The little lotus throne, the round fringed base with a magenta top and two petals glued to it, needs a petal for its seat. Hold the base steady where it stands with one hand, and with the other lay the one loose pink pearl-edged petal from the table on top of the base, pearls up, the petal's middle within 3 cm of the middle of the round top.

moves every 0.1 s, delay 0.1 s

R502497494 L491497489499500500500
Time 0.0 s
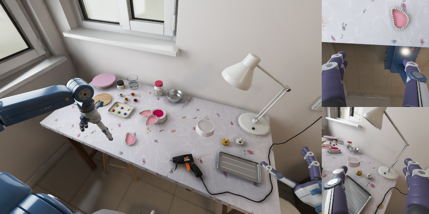C546 R612630313480505598593468521126t500425646i512574647m488574647e634561206 L426643346496600492593501463126t500575646i512426647m488426647e378571284

R505500493499501500500 L492492493
hold
hold
hold
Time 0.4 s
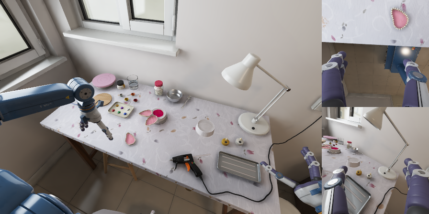C546 R613631313481506598593468520126t500425646i512574647m488574647e634561206 L426642347496600492593501463126t500575646i512426647m488426647e379563285

hold
L491498488
hold
hold
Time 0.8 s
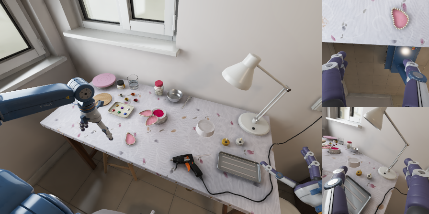C546 R613631313481506598593468520126t500425646i512574647m488574647e634561206 L426642347496600492593501463126t500575646i512426647m488426647e380563285

hold
L491498489
L493499490500497499500
L497501492501493497500
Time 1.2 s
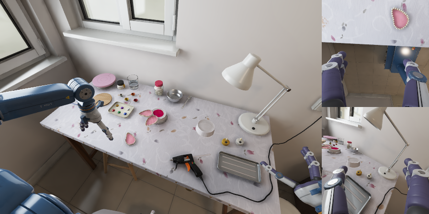C546 R613631313481506598593468520126t500425646i512574647m488574647e634561206 L427643348496600492593501464126t500575646i512426647m488426647e380562285

L501503494503489495500
L503505497504485493500
L506507501504481490500
L508507504505476488500
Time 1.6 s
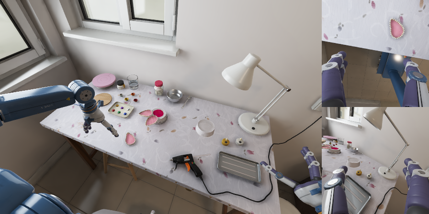C546 R613631313481506598593468520126t500425646i512574647m488574647e634561206 L431645351505600497598494481126t500575646i512426647m488426647e380563285

L510507507505472486500
L509507514508470484500
L500504525513475487500
L488500538522488493500
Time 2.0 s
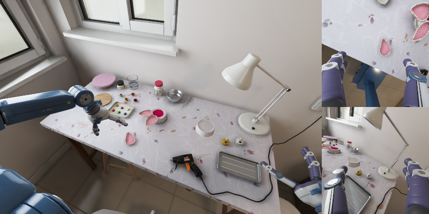C546 R613631313481506598593468520126t500425646i512574647m488574647e634561206 L438650361523596514595474519126t500575646i512426647m488426647e380566286

L480493547531502500500
L481485549537513505500
L488478542538520507500
L497474533537525507500
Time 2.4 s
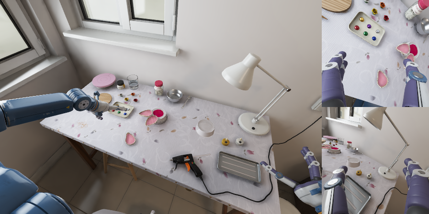C546 R613631313481506598593468520126t500425646i512574647m488574647e634561206 L434646389527578557596472494126t500575646i512426647m488426647e380567287

L506473520535529507500
L513475509533535512500
L512476501530540519500
L509482493524545528500
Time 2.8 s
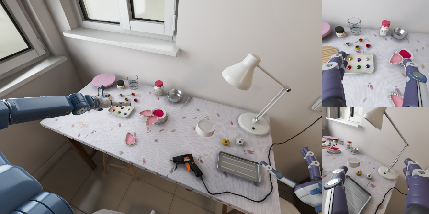C546 R613631313481506598593468520126t500425646i512574647m488574647e634561206 L442637399548553570581505441126t500575646i512426647m488426647e385561292

L507490484517545532500
L512489479515547531500
L524480474514551526500
L533472468509551520500
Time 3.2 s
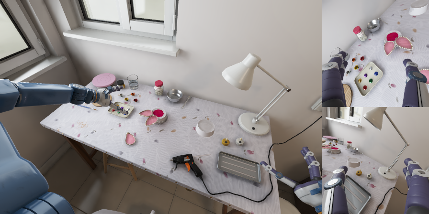C546 R613631313481506598593468520126t500425646i512574647m488574647e635561206 L451635393563565542512546412126t500575646i512426647m488426647e395550299

L531471464504548516500
L522473461500545515500
L511477462497539515500
L503479463495536515500
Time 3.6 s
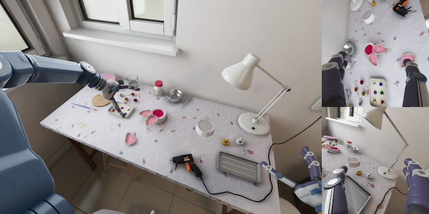C546 R613631313481506598593468520126t500425646i512574647m488574647e634561206 L461625378560580501445542428126t500575646i512426647m488426647e409537304

L498480467494531514500
L495480471493527514500
L492480476493522513500
L491482480494519512500
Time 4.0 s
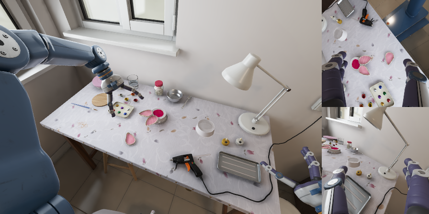C546 R613631313481506598593468520126t500425646i512574647m488574647e634561206 L460618367540588475416524451126t500575646i512426647m488426647e419531306

L490484484495515510500
L492487487495510508500
L494490491496506506500
L495494494498503503500
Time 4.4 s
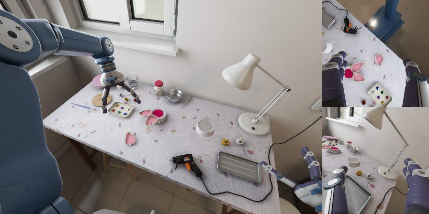C546 R613631313481506598593468520126t500425646i512574647m488574647e634561206 L457612361520590461405508469126t500575646i512426647m488426647e428526306

L497497496499501501500
hold
hold
hold
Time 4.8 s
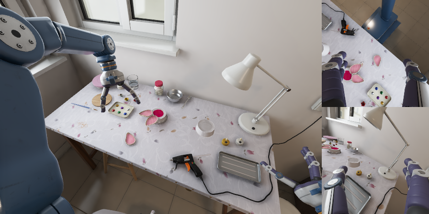C546 R613631313481506598593468520126t500425646i512574647m488574647e634561206 L457611361519590460405507470126t500575646i512426647m488426647e428526306

hold
L497499497
L497499496
L497498496
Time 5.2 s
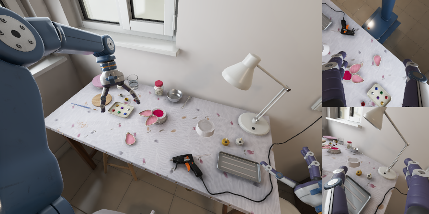C546 R613631313481506598593468520126t500425646i512574647m488574647e634561206 L457611361519590460405507470126t500575646i512426647m488426647e428526306

hold
hold
R501497495 Lt500499500i500501500m500501500
R498498499 Lt500488500i500512500m500512500
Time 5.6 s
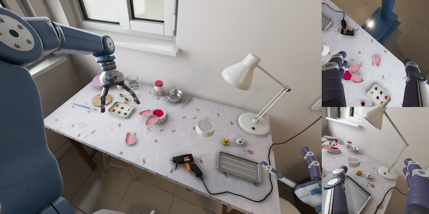C546 R613631313481506598593468520126t500425646i512574647m488574647e634561206 L456611361519590460405507470126t500575646i512426647m488426647e428526306

R494499504500499499500
R486500514501497498500 Lt500489500i500511500m500511500
R479502523501496498500 Lt500493499i500510499m500510499
R473504529501495497500 Lt500494500i500511500m500511500
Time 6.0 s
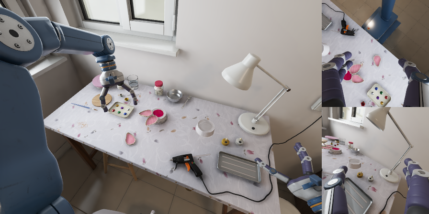C546 R608631318478505597591467523126t500425646i512574647m488574647e632556219 L456611361519590460405507470106t500562646i512439647m488439647e428526306

R470504532502494497500 Lt500494500i500511500m500511500
R468503533503494497500 Lt500494500i500512500m500512500
R466503534503494496500 Lt500493500i500512496m500512496
R466503535503494496500 Lt500492500i500511493m500511493
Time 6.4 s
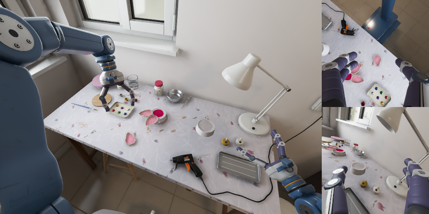C546 R593634335468502595587461530126t500425646i512574647m488574647e612553257 L457611360519590460405507470082t500554646i512455646m488455646e428526306

R466504536503493497500 Lt500492500
R467504536503493497500 Lt500491497i500502496m500502496
R467503536503494496500 L498499497t500491493
R466503536503494496500 Lt500499500i500502499m500502499
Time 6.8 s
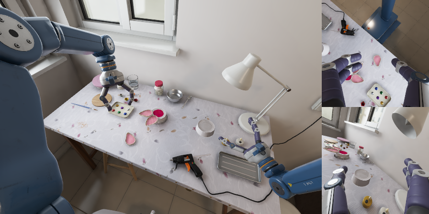C546 R579636351459500591582456536126t500425646i512574647m488574647e594557273 L457611360519590460405507470064t500543643i512462640m488462640e428526306

R466504536503494496500 Lt500488501i500509498m500509498
R467504536502494497500 Lt500498497i500499500m500499500
R467503536502494497500 Lt500491497i500504500m500504500
R467503536503494496500 Lt500487494i500507498m500507498
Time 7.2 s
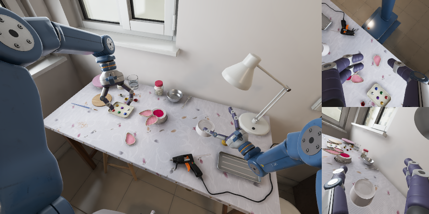C546 R563638367450498587576451542126t500425646i512574647m488574647e580564281 L457611360519590460405507470055t500537641i512465639m488465639e428526306

R467503535503494496500 Lt500503497i500497500m500497500
R467502534502494496500
R468502534502494496500
R473501529502495497500
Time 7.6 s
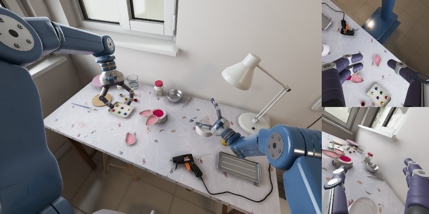C546 R548640382442497581569445547126t500425646i512574647m488574647e570575285 L457611360519590460405507470058t500538638i512463639m488463639e428526306

R479501522502496497500
R485500514501497498500
R492499506
R496498500500500499500
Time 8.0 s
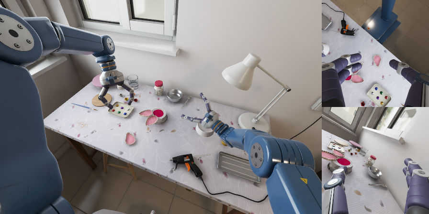C546 R541641390438496578566443549126t500425646i512574647m488574647e567583285 L457611360519590460405507470060t500539638i512462639m488462639e428526306

hold
hold
hold
hold
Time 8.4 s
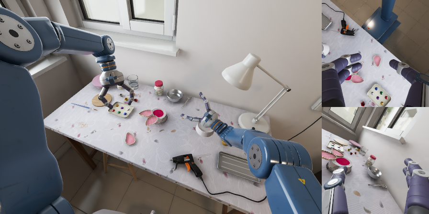C546 R541641391438497579565442549126t500425646i512574647m488574647e567584285 L457611360519590460405507470060t500539638i512462639m488462639e428526306

R498497495
R498496494
hold
hold
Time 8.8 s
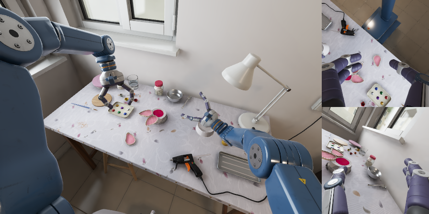C546 R541640391438497579565442549126t500425646i512574647m488574647e567583285 L457611360519590460405507470060t500539638i512462639m488462639e428526306

hold
R498497495
L498501497
Re503525497 L498503497e518517515
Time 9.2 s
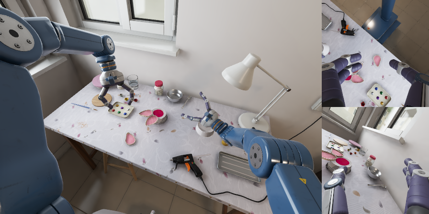C546 R541640391438497579565442549126t500425646i512574647m488574647e567583285 L457611360519590460405507470060t500539638i512462639m488462639e428526306

Re502525498 L498505497e518520515
Re502525498 L497507498e518522515
R497496496e502524498 L498509498e518523515
Re502524499 L498511497e518525515
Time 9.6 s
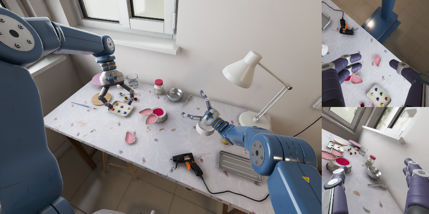C546 R541637391438497579565442549126t500425646i512574647m488574647e567579285 L456611361519590460405507470060t500539638i512462639m488462639e428526306

Re502524499 L498513497e518527515
R498497496e503524499 L498515497e518529515
R498497497e503524499 L498516497e518530515
Re503524500 L498517497e517531515
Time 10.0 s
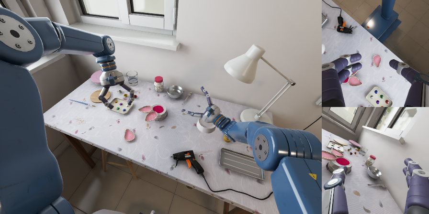C546 R541630391438497579565442549126t500425646i512574647m488574647e566572286 L457611361519590460405507470060t500539638i512462639m488462639e428526306

Re503524500 L498518498e517532515
Re503525500 L498520498e517533515
Re503525500 L498521497e517533515
Re503525500 L498521497e517533515
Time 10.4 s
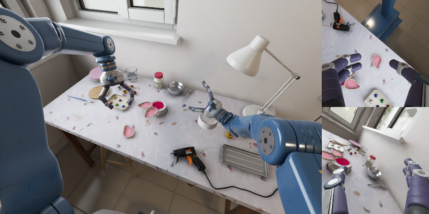C546 R542621391438497579565442549126t500425646i512574647m488574647e565564285 L457612361519590460405507470060t500539638i512462639m488462639e428526307

Re503525500 L498521497e517533515
Re503526500 L498521497e517533515
R498498498e504526500 L498521498e517533515
Re504526501 L498520498e517532515
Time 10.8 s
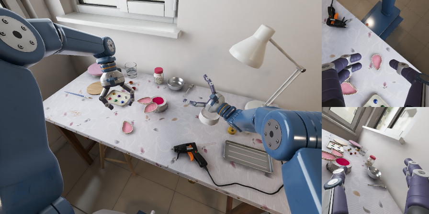C546 R542612391438497579565442549126t500425646i512574647m488574647e564557284 L457613361519590460405507470060t500539638i512462639m488462639e429527307

Re504526501 L499518497e517531514
R498499497e504526501 L499518497e516531513
Re504526501 L498518497e516531513
Re505526501 L498518498e516532513
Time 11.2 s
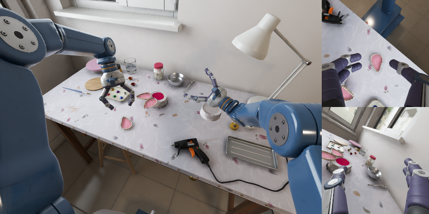C546 R542604391438497579565442549126t500425646i512574647m488574647e562551282 L457613361519590460405507470060t500539638i512462639m488462639e429527308

Re505526501 L498516498e516531513
Re505526502 L498515498e516530512
R499498498e505526502 L499513497e516529512
Re506526503 L499512497e516527512
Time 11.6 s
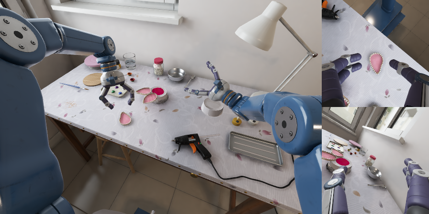C546 R542595392438497579565442549126t500425646i512574647m488574647e561545281 L457611361519590460405507470060t500539638i512462639m488462639e429526307

Re506524504 L498510498e515523513
R498499497e507522505 L498508498e515520514
R498500497e507522506 L498506498e515518514
Re508521506 L499504498e515516513
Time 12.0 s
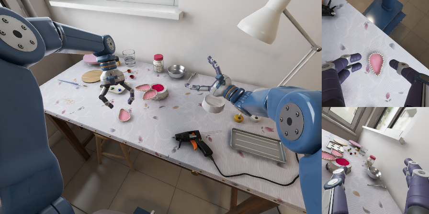C546 R542591392438497579565442549126t500425646i512574647m488574647e561542280 L457611361519590460405507470060t500539638i512462639m488462639e429526307

Le515514513
hold
hold
hold
R491504505500499499500 L498510497500498500500
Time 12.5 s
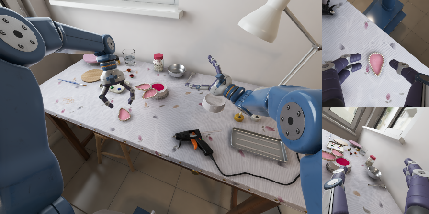C546 R542590392438497579565442549126t500425646i512574647m488574647e561542279 L457611361519590460405507470060t500539638i512462639m488462639e429526307

R483509514 L497521498500496500500
R475515522499498498500 L497530499500496500500
R469517525 L497533499501496500500
R465515523500498500500 L498526497
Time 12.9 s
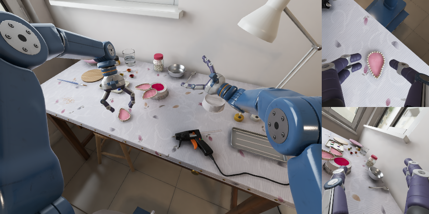C546 R534595400436499577563441551126t500425646i512574647m488574647e558554284 L457621362521590461406507466060t500539638i512462639m488462639e428530310

R463512518 L498516497
R469508510 L499509497
R477503502501500501500 L499506498
R487500496
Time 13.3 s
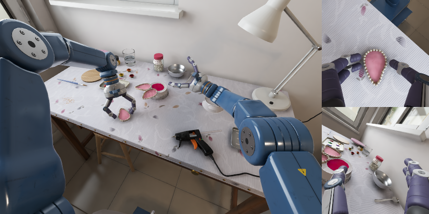C546 R521601409435498576562441552126t500425646i512574647m488574647e554569287 L457628361522590462407507464060t500539638i512462639m488462639e428532312

L498500498
R498498491 Lt500500501
hold
hold
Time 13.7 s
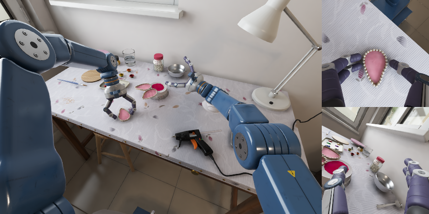C546 R519601410435498576563441551126t500425646i512574647m488574647e554571287 L457628362521590462407507464060t500539638i512462639m488462639e428532312

hold
hold
Lt500501501
R497498489
hold
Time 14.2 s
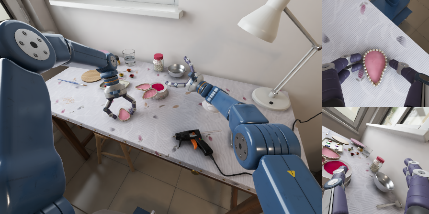C546 R519601410435498576563441551126t500425646i512574647m488574647e554571287 L456628362521590462407507464060t500539638i512462639m488462639e428532312

hold
hold
R492501486500496500500 L499501498
R488504482500492500500 L499502498t500499498i500506492m500506492
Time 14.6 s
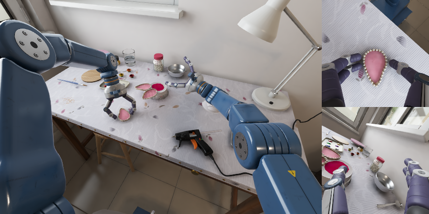C546 R519601410435497576562441551126t500425646i512574647m488574647e554571287 L457628362521590462407507464060t500539638i512462639m488462639e428532312

R486507480499491499500 L499504497t500488492i500512492m500512492
R488510481498493497500 L500505497t500488492i500511493m500511493
R490510483 L500504497i500510497m500510497
R494508486499498499500 L499503496t500502503m500498500
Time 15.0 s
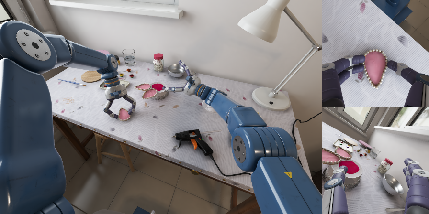C546 R514607405427501568555440559126t500425646i512574647m488574647e554574287 L457629361521590462407507464044t500533632i512474631m488469632e429533312

R497505488499499498500 L499504496t500506505i500505499
R499503489 L499505496i500505500
R498502489499501499500 Lt500502502i500501500m500501500
Rt500497499 L499506496t500498499i500501499m500503499
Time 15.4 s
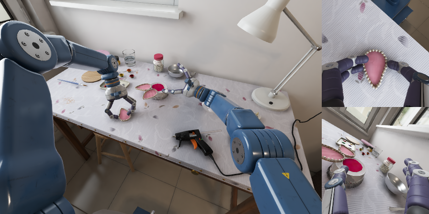C546 R513608406427502568554441560126t500428647i512574647m488574647e554576288 L457630362521590463407507464044t500534633i512479630m488467632e429533313

R498501490500500499500t500496498 Lm500504499
Rt500495498 Lt500497499i500502499m500505498
Rt500494498 Lt500496499
Rt500493497
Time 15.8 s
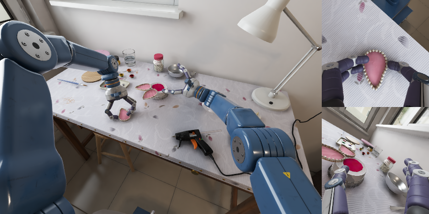C546 R513608405427503568554441560126t500428647i512574647m488574647e554575288 L457630361521590462407507464043t500534631i512480629m488467630e429533313

Rt500493497 L499502498t500497500
Rt500492496 L499501498
Rt500492496 L499500498
Rt500491496 L499499498
L499498498
Rt500491496 L499496498
Rt500491496 L498493498t500496498i500501500
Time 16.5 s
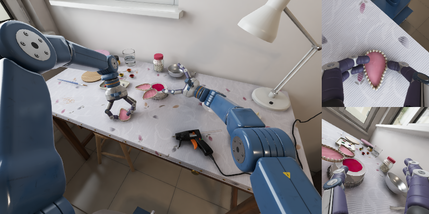C546 R513608405427502568554441560126t500427646i512574647m488574647e554575287 L457630361521590462407507464042t500534631i512481629m488468631e429533312

Rt500491496 L498488498
Rt500490496 L499480499
L500474500i500501500m500505499
L501475501499497500500t500497499
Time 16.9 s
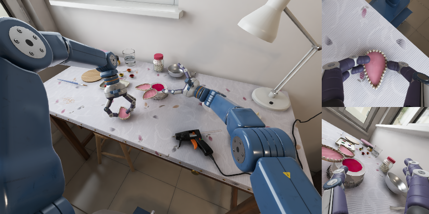C546 R513608405427502568554441560126t500426646i512574647m488574647e554575287 L458624361522590462407507464040t500533631i512482629m488468631e428529310

L501481501499494500500
Rt500490495 L499490500
L498496499
hold
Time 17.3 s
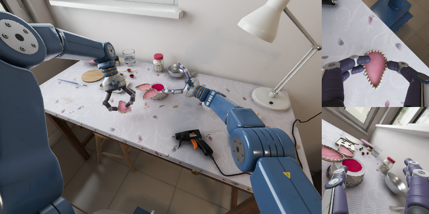C546 R513608405427502568554441560126t500426646i512574647m488574647e554575287 L458617362523590463409507460040t500533631i512482629m488468631e428528309

Rt500490495
hold
Rt500490495
hold
L498501499
hold
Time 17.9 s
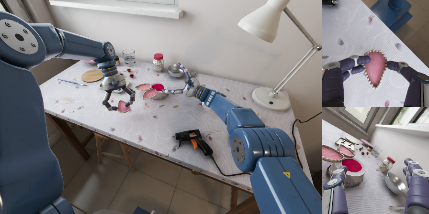C546 R513608405427502568554441560126t500425645i512574647m488574647e554575287 L458617362523590463409507460040t500533631i512482629m488468631e428528309

hold
hold
Rt500490495 L500493500500495500500
L502487502500489500500
L504484505500485500500
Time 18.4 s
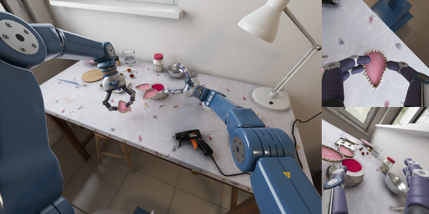C546 R513608405427502568554441560126t500425645i512574647m488574647e554575287 L458616362524590463410507457040t500533631i512482629m488468631e427528309

L505485507500483500500
L506487508500481500500
Rt500490496 L507489508500481500500
L507491509500481500500
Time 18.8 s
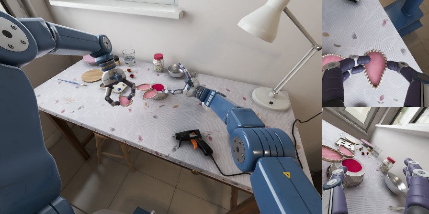C546 R513608405427502568554441560126t500425645i512574647m488574647e554575287 L462610367533590472425507434040t500533631i512482629m488468631e425525306

L508493510500480500500
L508494510500481500500
L509495510500481499500
L509496510500481499500
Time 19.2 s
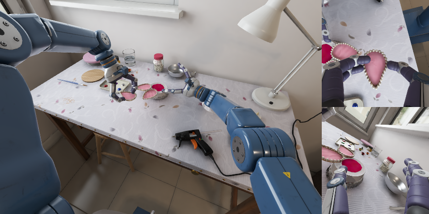C546 R513608405427502568554441560126t500425646i512574647m488574647e554575287 L466607371539590481444507417040t500533631i512482629m488468631e425524305

L509496511500481500500
L510497511500481500500
L511498512500481500500
Rt500491494 L510498512500481500500
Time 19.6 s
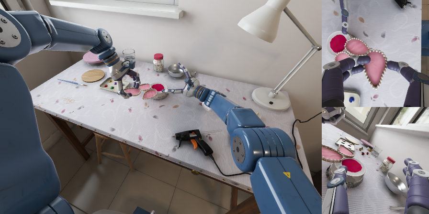C546 R513608405427502568554441560126t500425646i512574647m488574647e554575287 L471606377543590492469507405040t500533631i512482629m488468631e427523304

L510499513500481500500
L511499513501481500500
L512500513501481499500
L512500513500481499500
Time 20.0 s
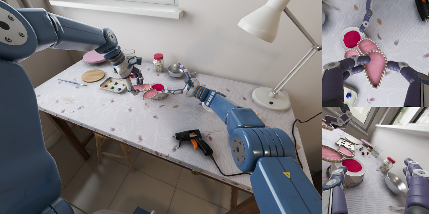C546 R513608405427502568554441560126t500425644i512574647m488574647e554575287 L477605384543590507500507400040t500533631i512482629m488468631e431521304

L512501514500481500500
L513501514500481500500
Rt500491496 L513501514500481500500
L513501515500481500500
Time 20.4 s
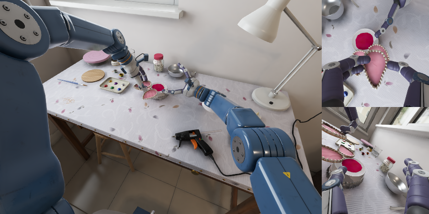C546 R513608405427502568554441560126t500424644i512574647m488574647e554575287 L482606391540590518528507404040t500533631i512482629m488468631e439520305

Rt500492497 L513502515501481500500
L513503515501481499500
L514503515500481499500
L514504515500481500500
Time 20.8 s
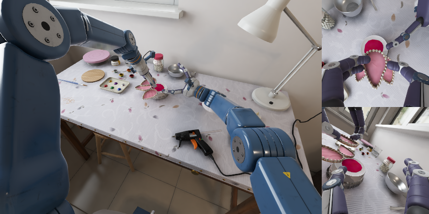C546 R513608405427502568554441560126t500425645i512574647m488574647e554575288 L488607399533590529554507416040t500533631i512482629m488468631e448521307

L514504515500481500500
L514505515501481500500
L513507514501482500500t500497500m500506498
L511507512500483499500
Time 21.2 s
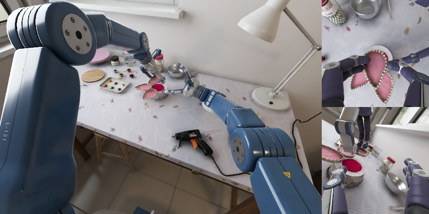C546 R513608405427502568554441560126t500425645i512574647m488574647e554575287 L494609405525590536573507432040t500533631i512482629m488468631e456523309

L509507509500486499500
Rt500492497 L506506506500489500500
L503505504501492500500
L501503501
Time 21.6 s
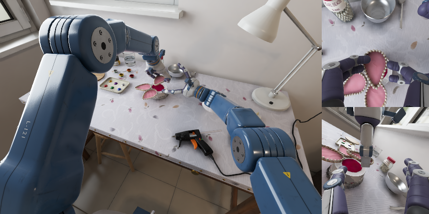C546 R513608405427502568554441560126t500425646i512574647m488574647e554575287 L498612411516590541586507450040t500533631i512482629m488469630e464528311

hold
L499500499500500500500
hold
hold
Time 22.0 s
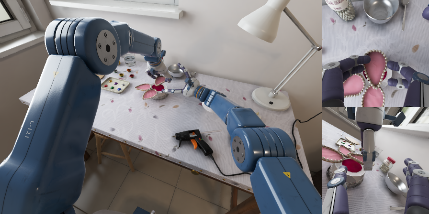C546 R513608405427502568554442560126t500424646i512574647m488574647e554575288 L499612411516590541587507452040t500533631i512482629m488469630e465529312

Rt500493495
hold
L498502498500501500500
L497507498500502500500
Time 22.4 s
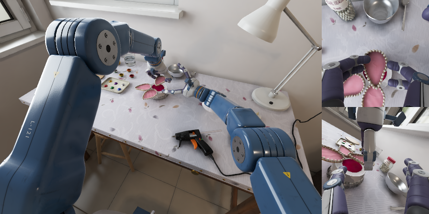C546 R513608405427502568554442560126t500424645i512574647m488574647e554575288 L499613411516590541587507452040t500533631i512482629m488469630e465529312

L497512498500502500500
Rt500494497 L498514498500502500500
L499512498
Rt500494498 L499508499
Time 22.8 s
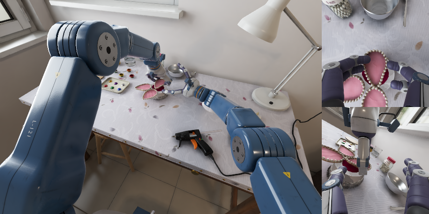C546 R513608405427502568554442560126t500424644i512574647m488574647e554575287 L498617411517590541586507449040t500533631i512482629m488469630e464530313

L499505499
hold
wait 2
Rt500494498 Lt500498499m500502499
L498498499t500500499m500500501
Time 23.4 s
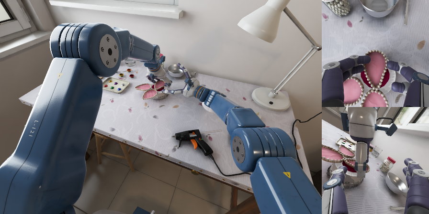C546 R513608405427502568554442560126t500425645i512574647m488574647e554575288 L498619411517590541586507449040t500533631i512482629m488469630e464531313

L498496499t500502503i500498500m500498502
Rt500494497 L499495498t500505506i500495500m500496505
L499495498t500508512i500484505m500494510
L499495499t500503506i500484508m500494507
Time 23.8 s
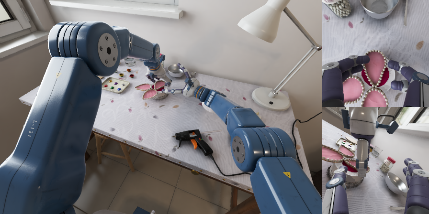C546 R513608405427502568554442560126t500425646i512574647m488574647e554575288 L498617411517590541586507449050t500538638i512477630m488464636e464530313

L498493499t500502502i500487508m500497504
L498488498t500499496i500491505
L495477495t500508504i500483510m500488507
R498500490 L492467492t500514506i500484509m500487507
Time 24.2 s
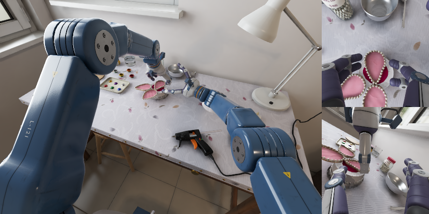C546 R513608405427502568554442560126t500425646i512574647m488574647e554575287 L498613410517590541586507449060t500539639i512463639m488461640e464529312

R499496489502500500500t500494497 L488465489t500513506i500487506m500488505
R501490488503499501500 L485467487
R507483486503499502500 L486473488t500503500
R513478484503500503500t500501500 L489481489t500501500
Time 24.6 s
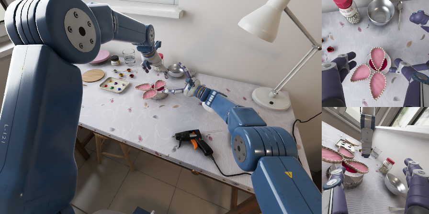C546 R514606404426500568555441560126t500420643i512574647m488574647e554574287 L493599406518590541586507449089t500554646i512448646m488447646e459520305

R517480481t500504502 L493490493
R519485480501500501500t500505502
R520486481501500501500
R519485481501500501500t500502501
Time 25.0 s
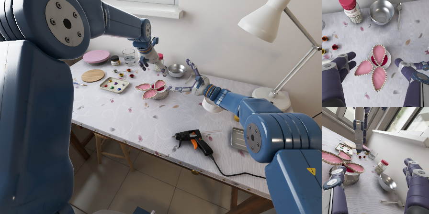C546 R523599399427496569557441557126t500424645i512574647m488574647e557561286 L491596404517590541586507449090t500554646i512448646m488447646e456517302

R515487482
R510489486500500501500
R504494491
hold
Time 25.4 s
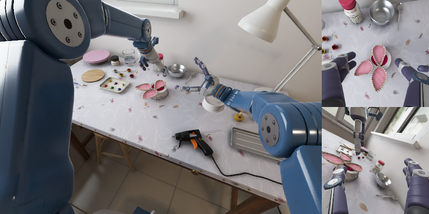C546 R530594394428495569558442557126t500425645i512574647m488574647e559552283 L491596404517590541586507449090t500554646i512448646m488447646e456517303

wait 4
L499499498
L499498497
R498498497
hold
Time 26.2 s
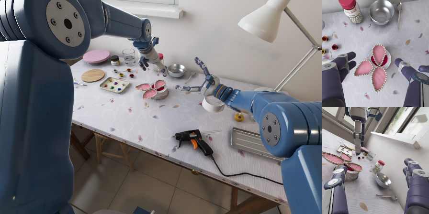C546 R530595394428495569558442557126t500425646i512574647m488574647e559552283 L491596404517590541586507449090t500554646i512448646m488447646e456517302

hold
R498499497
hold
hold
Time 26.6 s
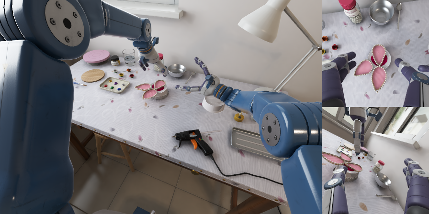C546 R530595394428495569558442557126t500425646i512574647m488574647e559552283 L491596404517590541586507449090t500554646i512448646m488447646e456517302

hold
hold
hold
hold
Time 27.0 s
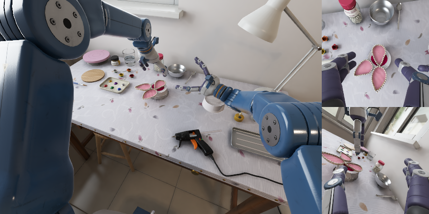C546 R530595394428495569558442557126t500425646i512574647m488574647e559552283 L491596404517590541586507449090t500554646i512448646m488447646e456517302

done
